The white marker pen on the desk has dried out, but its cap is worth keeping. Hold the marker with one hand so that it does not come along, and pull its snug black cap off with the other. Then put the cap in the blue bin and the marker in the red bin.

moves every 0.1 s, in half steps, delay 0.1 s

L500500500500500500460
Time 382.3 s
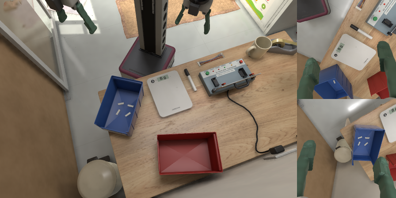C568 R438614362500600500590500457100e422578417 L534641382500600500590500457100e584574413

L500500500500488500460
L500500500500468500460
L500500502500446500460
L500500502500426500460
L500500500500410500463
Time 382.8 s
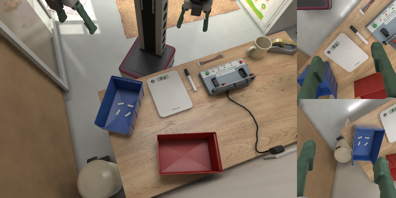C568 R438614362500600500590500457100e422577417 L535641383500600500600500495073e584573413

L498498500500398500500
L498498500500394500500
L500500500500394500500
L500500500500394500500
L500500502500392500500
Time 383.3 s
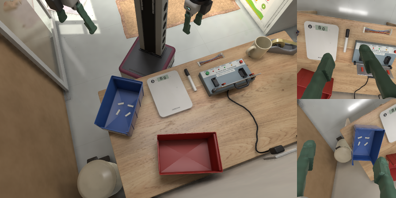C568 R438614362500600500590500457100e422577417 L535641382500600500558500581045e584574413

L500500502500392500500
L500500500500394500500
L500500500500394500500
L500500500500394500500
L500500500500394500500
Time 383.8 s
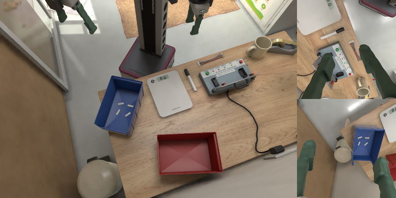C568 R438614362500600500590500457100e422577417 L535641383500600500461500592045e584574413

L498500500500394500500
L500500500500392500500
L500500500500394500500
L500498502500402500500
L498500502500416500500
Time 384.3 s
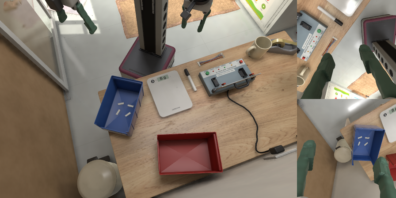C568 R438614362500600500590500457100e422577417 L535641382500600500401500517045e584573413

L500498496492438497500
L505496488478462493500e482444499
L507496486473478488500e486454499
L507492488473482488500e488472499
L509492489475482490500e498500498
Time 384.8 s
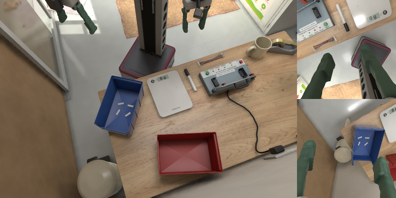C568 R438614362500600500590500457100e422577417 L536640380507599485402504480045e582566413

L509494491479486491500e512542497
L507496490482490493500
L505498492486492495500
L504498496492494495500
hold
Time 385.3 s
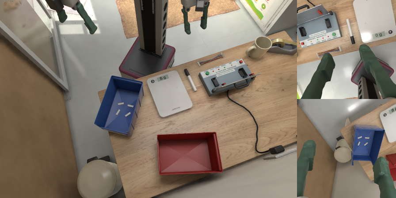C568 R438614362500600500590500457100e422577417 L537639378516594470405506468045e583573412

hold
hold
hold
R500502500 L500502500
R500510500e500512500 L500510500e500510500
R500518500e500520500 L498520500e500516500
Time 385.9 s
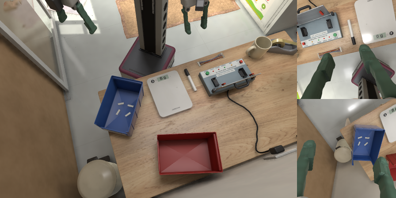C568 R438614362500600500590500457100e422578417 L538639378517594470406507468045e583576412

R500528502e500528500 L498528500e500526500
R500534500e500536500 L500534500e500534500
R500544500e498544500 L500542500e502548500
R500550500e498552500 L500550500e502562498
R500552500e498552500 L500552500e502562498
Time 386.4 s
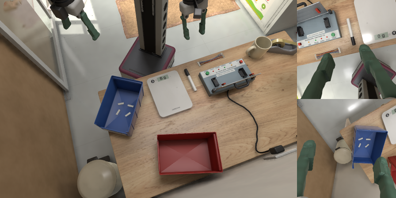C568 R438623362500600500590500457100e422587417 L538648378517594470406507468045e584585412

R500548500e500548500 L500548500e502552500
R500546502e500546500 L498546502e500548500
R498542502e500544500 L498542502e500544500
R498540500e500542500 L500540500e500540500
R500540500e500542500 L500542500e500540500
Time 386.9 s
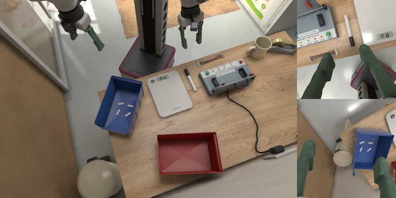C568 R438637362500600500590500457100e422603417 L537663378517594470406507468045e584602412

R500542500e500542500 L500542500e500542500
R500544500e500544500 L500542500e500542500
R500544500e500544500 L500542500e500542500
R500542502e500544500 L500544500e500544500
R500542502e500542500 L500542502e500542500
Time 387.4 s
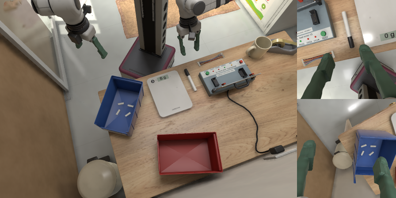C568 R438649362500600500590500457100e422612417 L538674378517594470406507468045e584612412

R500538500e500538500 L500538502e500536500
R500538500e500538500 L500538500e500536500
R500540500e500542500 L498542500e500542500
R500542500e500544500 L498542500e500544500
R500544500e500544500 L500544500e500544500
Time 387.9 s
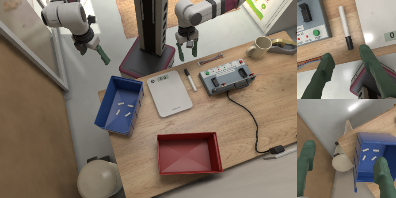C568 R438661362500600500590500457100e422626417 L537687378517594470406507468045e584626412

R500544500e500544500 L500542500e500542500
R500544500e500544500 L500542500e500544500
R500540502e500542500 L500540500e500540500
R500534502e500536500 L500536502e498526502
R498526500e500524500 L500526502e496510502
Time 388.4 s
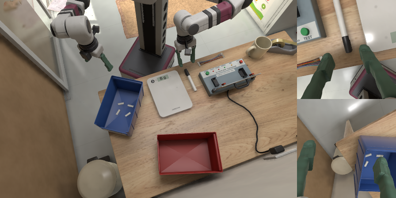C568 R438672362500600500590500457100e422636417 L537697378517594470406507468045e584635412

R498516500 L500516500e498506502
L498506500e502508500
hold
hold
hold
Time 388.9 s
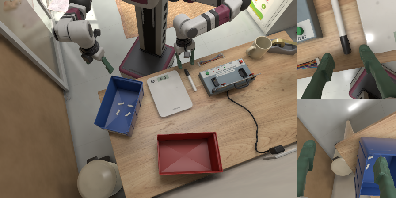C568 R438676362500600500590500457100e422640417 L537701378517594470406507468045e583637412

L504518496500500500489
L511536493500498500500
L513544489
L513542489
L509534493
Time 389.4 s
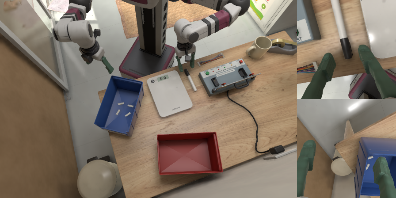C568 R438676362500600500590500457100e422640417 L539709376517594470406507467035e585648413

L506522496
L502510498
hold
hold
L500500500
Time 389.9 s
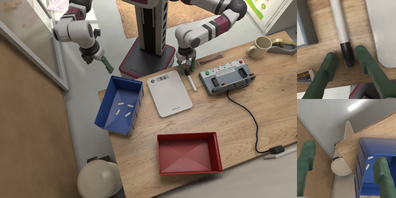C568 R438676362500600500590500457100e422640417 L541713375517594470406507467034e585652414

hold
L500504500
L500508500
L500510500
L500510500
L500500500
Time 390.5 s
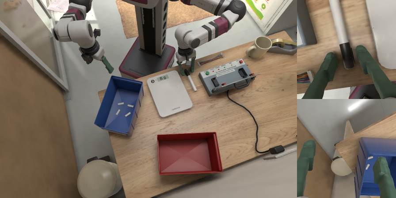C568 R438676363500600500590500457100e422640417 L540714375517593469406507467034e585654414

hold
hold
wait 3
L500502502500500500466
hold
hold
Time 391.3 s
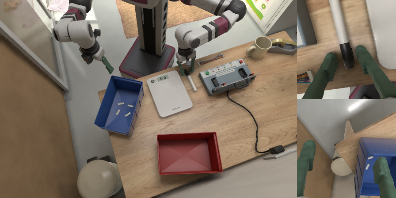C568 R438676362500600500590500457100e422640417 L541714375517594469406507467034e585654414

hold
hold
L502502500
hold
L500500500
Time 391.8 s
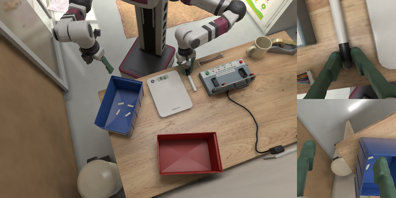C568 R438676362500600500590500457100e422640417 L541714375517594470406507467017e585654414

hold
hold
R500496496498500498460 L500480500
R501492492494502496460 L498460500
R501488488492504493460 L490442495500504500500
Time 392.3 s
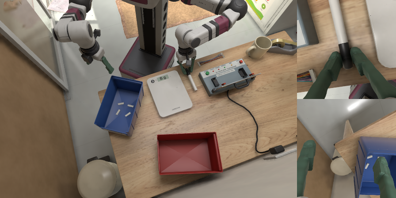C568 R438675362501600499590499457100e422639417 L541711375518594470406507467017e585651414

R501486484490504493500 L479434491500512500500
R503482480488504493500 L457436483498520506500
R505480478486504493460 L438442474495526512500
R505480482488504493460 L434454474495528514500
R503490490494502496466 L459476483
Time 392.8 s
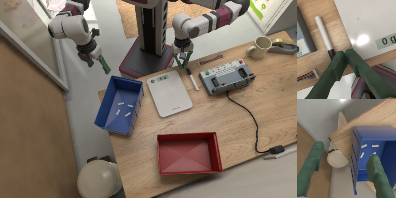C568 R439670357508599488588487453067e420637418 L528693370505594465401500485000e582645407

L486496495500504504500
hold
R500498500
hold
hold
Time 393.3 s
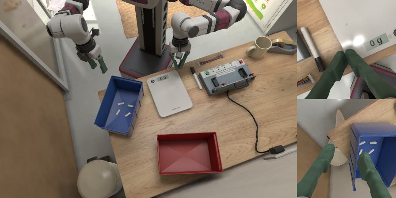C568 R440670356508599487587486453042e420636418 L527693369503594465401498487000e581646407

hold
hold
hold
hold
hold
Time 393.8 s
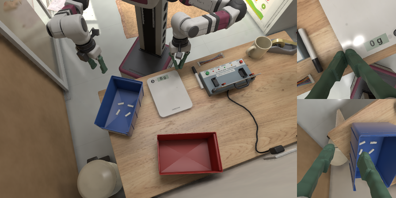C568 R440670356508599487587486453042e420636418 L527693369503594465401498487000e581646407

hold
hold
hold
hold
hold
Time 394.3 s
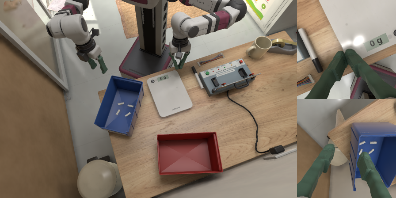C568 R439670356508599487587486453042e420636418 L526693369503594465401498487000e581646407

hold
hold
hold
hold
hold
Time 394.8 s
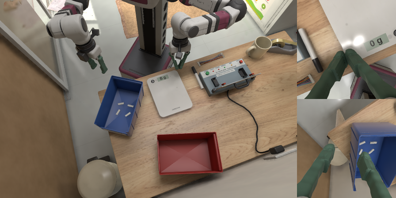C568 R440670356508599487587486453042e420636418 L526693369503594465401498487000e581646407

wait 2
L510504505506498498533
L521510511510494497500
L533516516516492495500
L541520521520490493500
L545522523524488494500
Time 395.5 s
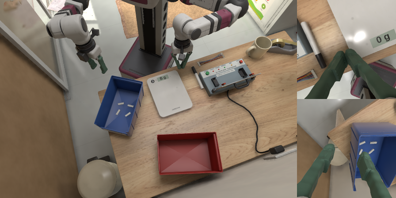C568 R439670356509599487587486453042e420636418 L531695371506596472401502483000e582643409

L550524525527486492500
L554528526527486492500
L553530524524488494500
L547532513520492497500
L538536501514494503500
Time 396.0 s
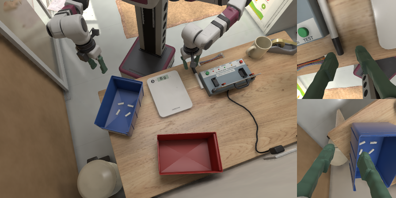C568 R439670356509599487587486453042e420636418 L546703378515599499405514473033e584634414

L522538497
L508534501
L502524502
L502514502
L500506500
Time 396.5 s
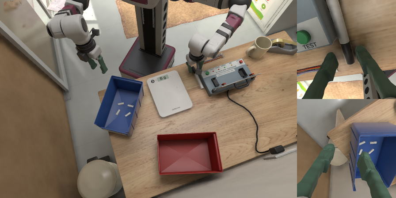C568 R440670356508599487587486453042e420636418 L550712378513599504405513471033e586644415

L500502500
hold
hold
hold
L500504502
L500508500
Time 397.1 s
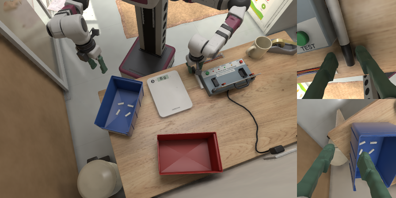C568 R439670356508599487587486453042e420636418 L550713378513599504405514471033e586645415

L500510500
L500510500
L500500500
hold
hold
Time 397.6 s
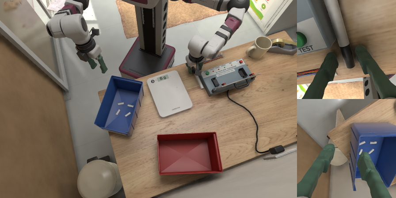C568 R440670356508599487587486453042e420636418 L550714378513599504405514471033e586647415

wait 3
L500500500500500500467
L500502500
hold
L500504500
hold
hold
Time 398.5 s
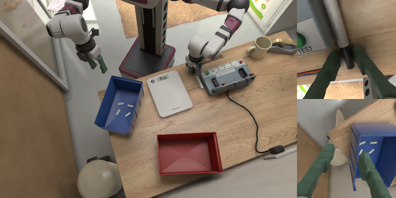C568 R439670356509599487587486453042e420636418 L550715378513599504405513472017e586648415

hold
hold
hold
R500496498498500500500 L492480499
R502492494496500498500 L484458495500502500500
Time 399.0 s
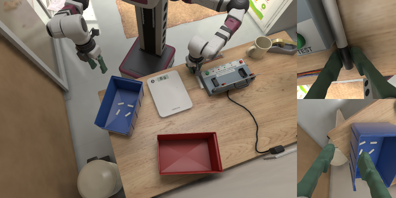C568 R439670356508599487587486453042e420636418 L550714378513599504405513471016e586647415

R503488492492498497500 L471442490500506502500
R501486492490498497500 L455434485497512508500
R501484490490498495500 L439438480495520514500
R503482488490498495500 L427448475491524519500
R505484486488498495500 L420456471488526523500
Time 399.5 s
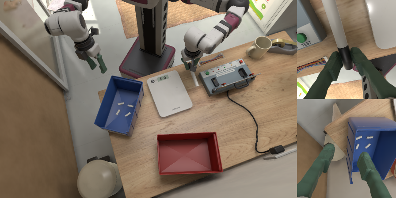C568 R440666354512597480588480456042e419637418 L538698374506600499402506482015e582648408

R505484486488498495500 L416460470488526525500
R503484488488498495500 L414464470488524525500
R503482488488498495500 L412464468486524525500
R503482488488498495500 L410464468486526525500
R503482490488498497500 L408464470486526523500
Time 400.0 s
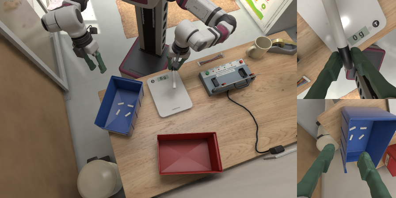C568 R441662350516594470587472460042e418638418 L517688366484598490401484505015e573660398

R503484490490498497500 L404464470486524523500
R503482488490498495500 L402466469488524523500
R503482488488498495500 L402466469488524523500
R503482490488498495500 L404466470489524521500
R505484490488498495500 L404466470489524519500
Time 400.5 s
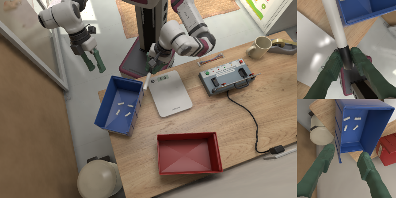C568 R442656347520589460587464466042e416639418 L488677356458590486413464533015e547670382

R505484490488498495500 L402468471489524517500
R505484490488498495500 L404470472491522513500
R503484490490498497500 L410470474491520511500
R503484490490498497500 L421474479491518509500
R504486494492498497500 L437478482493514508500
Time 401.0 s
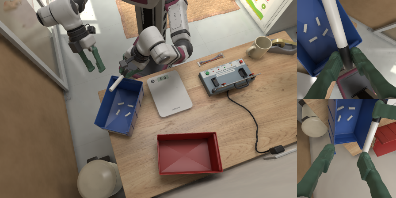C568 R443652344524584452586458471042e415640418 L464669349445583490426458553015e527668376

R504490496494498498500 L455484487496510506500
R502494496 L469490490496508504500
R502496498498500500500 L484496493
hold
hold
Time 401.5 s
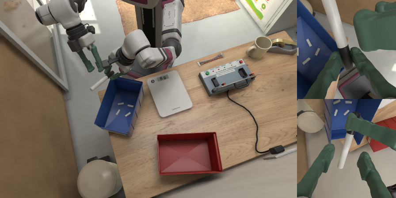C568 R444650343526581448586456474042e415639418 L452666346441581493434457561015e516665375

hold
hold
R503516490500500498494
R509530481500502498500
R514540473500502498500
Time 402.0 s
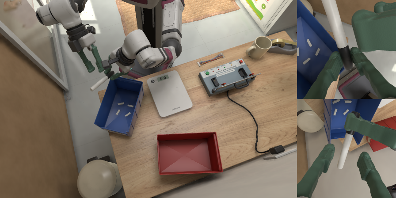C568 R445652341527581448585455474042e416640418 L452666346441580492434457561015e516665375

R516542469500502498460
R514534475500502498500
R509522485
R503510492500502500500 L500498502
hold
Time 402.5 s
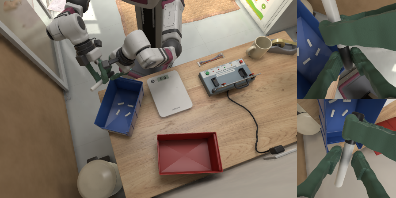C568 R448661335527581448584454472016e419639418 L452666346441580492433457561015e516665375

hold
hold
L500498504
hold
L503500508
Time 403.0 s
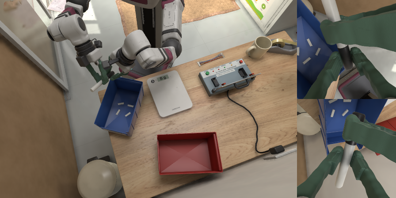C568 R448661335527581448584454472014e419639418 L452666346441581492433457561015e516665375

L505504514
R498500498 L507506518
L511508523
L511508521
L513510523
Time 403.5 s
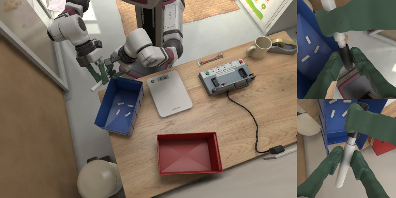C568 R448661335527581448584454471014e420639418 L454667349441580492434457561015e519668376

L516512527
L518514527
L517512523
L511508519
L505504510
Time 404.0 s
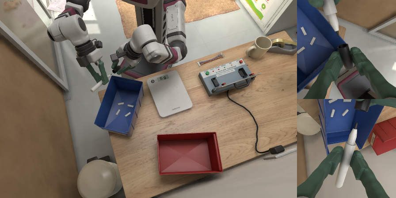C568 R448661335527581448584454471014e420639418 L458670355441580492434457561015e524672378

L502502504
hold
hold
L513504491500498498500
L527508480500496496500
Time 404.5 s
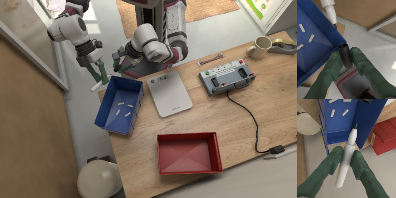C568 R448661335527581448584454471014e420639418 L459671357441581492433457561015e525673378

L534510464502494494500
L533512450503492492500
L522510437501490492500
L505510428498490494500
L491516427498490494500
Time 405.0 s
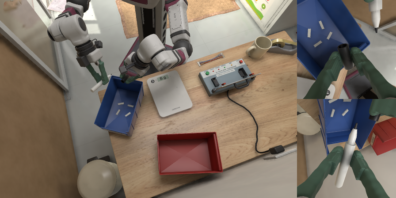C568 R448661335527581448584454471014e420639418 L467674341447584490426460555015e527669377

L481520429498490494500
L472524432498490494500
L470528436496488496500
L470532438494486494500
L470536440494486494500
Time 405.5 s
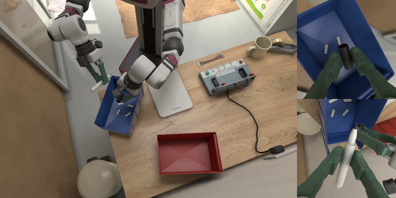C568 R448661335527581448584454471014e420639418 L461681324452587486420464548015e518664375

L470542444493486491500
L471548448491482489500
L477556456487478485500
L482560469485476483500
L489560479483476485500
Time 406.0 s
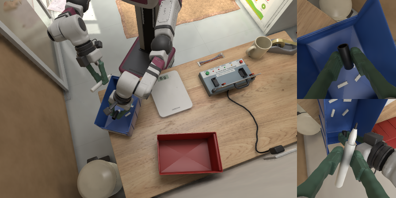C568 R448661335527581448584454471014e420639418 L454695311466590473410477536015e506658375

L495558488485480487500
L496552494490488493500
L496542498
L496532498
L498520498498500500520
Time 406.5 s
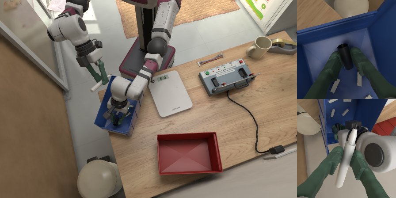C568 R448661335527581448584454471014e420639418 L453710308477589461405487527015e501666378

L498510500
L500504500500500500500
hold
hold
hold
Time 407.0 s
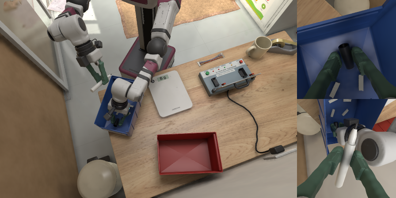C568 R448661335527581448584454471014e420639418 L453711308477589461405487527023e501666378

hold
hold
hold
hold
R492498501 L502478504500500500506
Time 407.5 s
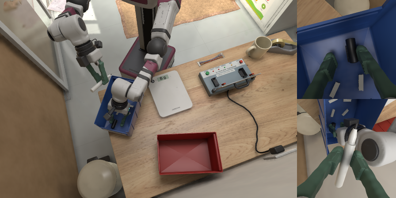C568 R448661335527581448584454471014e420639418 L453711308477589461405487527036e501666378

R484496505500498500500 L504454506
R475496508500496502500 L508434505506504500500
R469496508500494504500 L512418505510508499500
R476498506500492506500 L511404509512510499500
R488498503499490508500 L511398513512512503500
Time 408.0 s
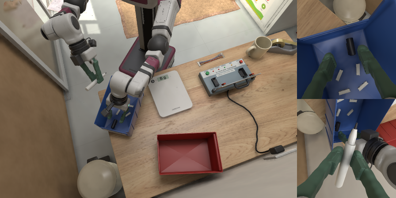C568 R442661336527582449586456475014e416640418 L455695309476591466406486530042e502660376

R504502500497490510500 L515396519514512507500
R518504499495490510500 L518398525513512509500
R526506500495490508500 L518398531513514511500
R526506500495488508500 L518402537513514515500
R528504500495488508500 L515404539511512517500
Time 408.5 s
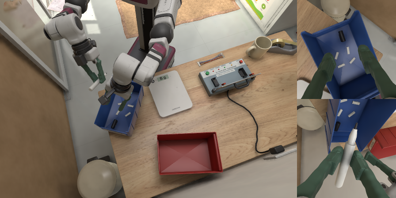C568 R446662336525582449592463486014e418641418 L460663317463591482413472540042e507638374

R532502502496490506500 L511408541509512517500
R530500502496490506500 L499424540509512515500
R524502502496492504500 L486442537509512513500
R516500501496494504500 L478462531507508509500
R510500501 L479478521504506506500
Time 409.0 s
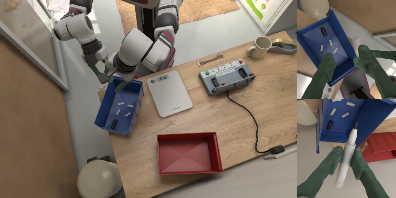C568 R453662337525581448595468496014e422642417 L458644327450586493421458545042e509629375

R506500500500498500500 L487490511
hold
hold
hold
L492518497502498500494
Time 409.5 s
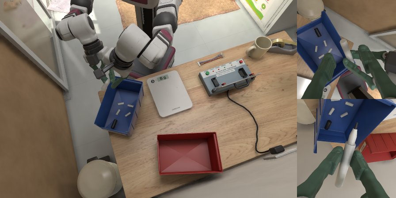C568 R454662337526581448595468496014e422642417 L457643328449586494423457546042e508629375

L482538497
L474550496
L472552494
L478544497502498502463
L484530499
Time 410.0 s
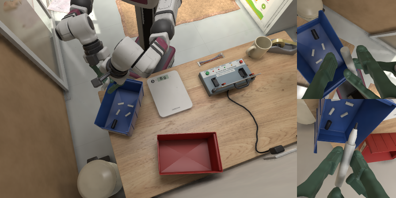C568 R454662337526581448595468496014e422642417 L451654327449586495422456545034e506636374

L494514500
L498504500
hold
hold
R498498502500500500528
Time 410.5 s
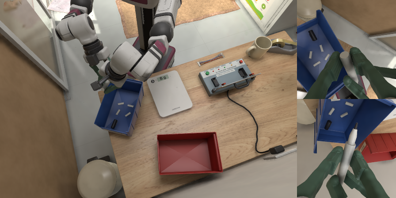C568 R454662337526581448595468497014e422642417 L450657327448585495422455544014e505639374

hold
hold
hold
R500500500
hold
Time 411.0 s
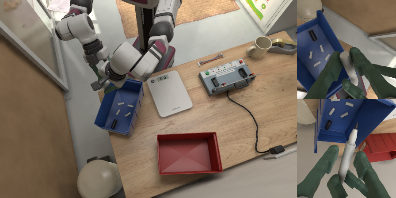C568 R454662337526582448595468497033e422642417 L450657327448585495422455544013e505639374

hold
hold
hold
R500496502
R498492506 L502502498
R495486510 L507512484494496500500
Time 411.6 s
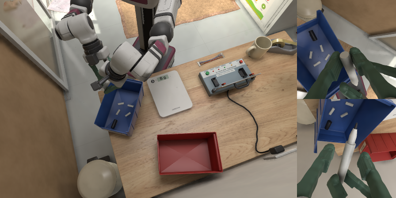C568 R454662337526582448595468497042e422642417 L450657327448585495422455544013e505639374

R495484512 L514520467488492499500
R495482512 L530516446482486499500
R493482512 L545506431478480499500
R493480514 L557492424474478498500
R493478514 L567482420472480498500
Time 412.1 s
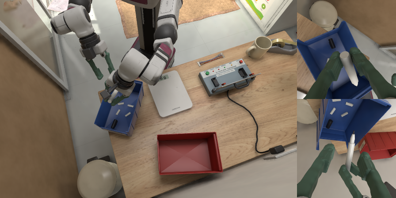C568 R452657340526581448595468497042e420643417 L458660313451584477417462541013e509642373

R493480514 L573480421472480496500
R493480514 L577480421472480494500
R487484511502502500500 L581480425470480492500
R482488507504502500500 L583480429470480492500
R478490507504502502500 L583482431468480492500
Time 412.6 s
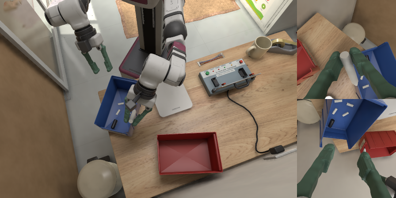C568 R449652343525582449595468495042e417641418 L481655290463575444408478531013e520637373

R478490507504502502500 L584482435469480490500
R478490507 L584484443471480488500
R478490507504500500500 L579488451471480488500
R482492505 L567494460475484490500
R486494503502502500500 L554498468478486493500
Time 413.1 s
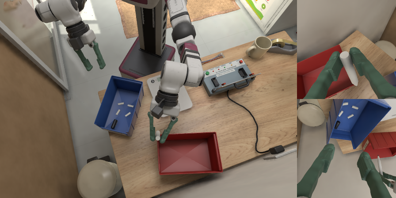C568 R443649345524584451595469494042e414637418 L503651275482559422402494518013e527640373

R490496503 L540502477484490493500
R492496503 L525502486490492495500
L513502493
hold
hold
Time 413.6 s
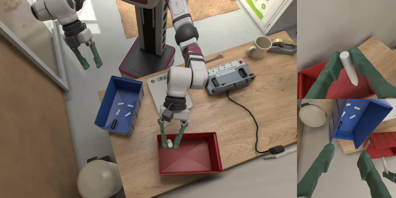C568 R441648345524584451595469493042e413637419 L510652272489553416401499513013e529643373

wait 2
L511506491494496498500
L521518481490492497500
L531536480490490497500
L537550484492486497500
L539560491496486498500
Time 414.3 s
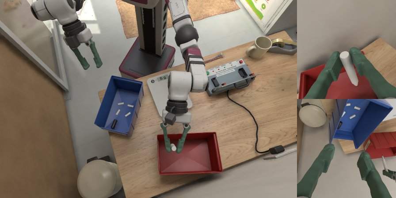C568 R441648345523584451595469493042e413637419 L515658268495548413400501506013e531648373

L538566497500488498500
L536566500500488498500
L534566502502488500500
L530566504504488500500
L524562506506490500500
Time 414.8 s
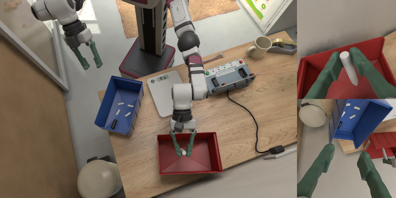C568 R441648345523584451595469493042e414637419 L524674267505548412400502495013e533655374

L512552501504494500500
L502542498
L500528498
L500516498500500500523
hold
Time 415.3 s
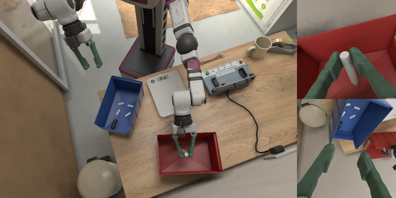C568 R441648345523584451595469493042e413637419 L528688267509550414400502490013e532658375

L500500500
hold
hold
hold
hold
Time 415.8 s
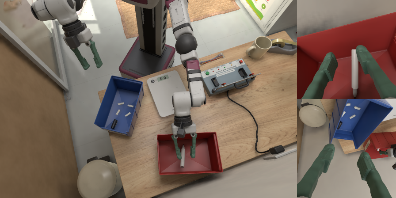C568 R441648345523584451595469493042e413637419 L528689267509550414400502491036e531657374

hold
hold
hold
hold
hold
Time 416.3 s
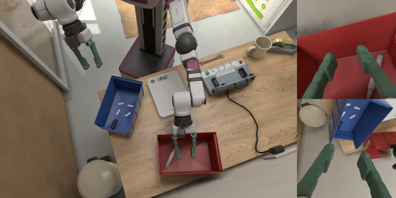C568 R441648345523584451595469493042e413637419 L528689267509550414400502491036e531657374

hold
hold
hold
L500484504
L500466506
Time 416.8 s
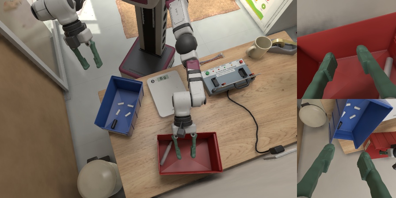C568 R441648345523584451595469493042e413637419 L528688267509551414400502491036e532658375

L503452512504498502500
L507444518510496507519
L518450531515490511500
L529460542521486513500
L537468551523484516500
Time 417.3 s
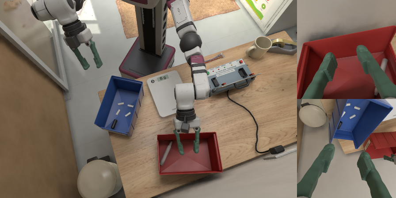C568 R441648345524584451595469493042e413637419 L530675273511558419401497485038e538655375

L540470555523484516500
L542472557523482514500
L538472557523482514500
L533474552519486511500
L527480544515488509500
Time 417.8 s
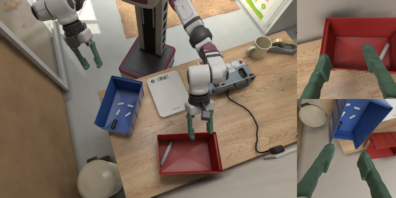C568 R441648345524584451595469493042e414637419 L540668287513574434405489470055e545650377

L522486532514490507500
L515490521510492505500
L505496512
L502498504
hold
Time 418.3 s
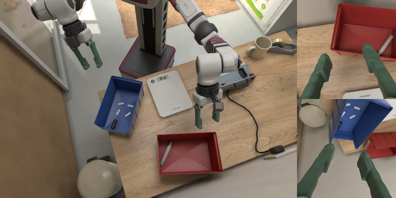C568 R441648345523584451595469493042e413637419 L545664295514580442409487461055e549647379

hold
hold
hold
hold
hold
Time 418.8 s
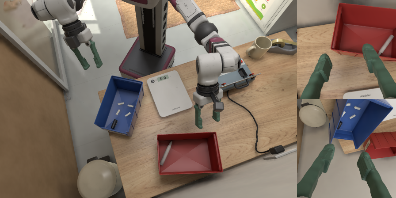C568 R441648345523584451595469492042e413637419 L545664295514581442409488461055e549647379

hold
hold
hold
hold
hold
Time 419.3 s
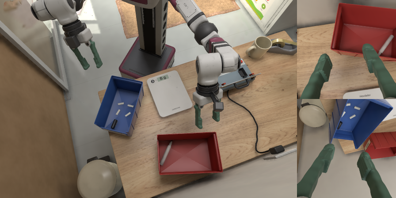C568 R441648345523584451595469492042e413637419 L545664295514581442409488461055e549647379

done
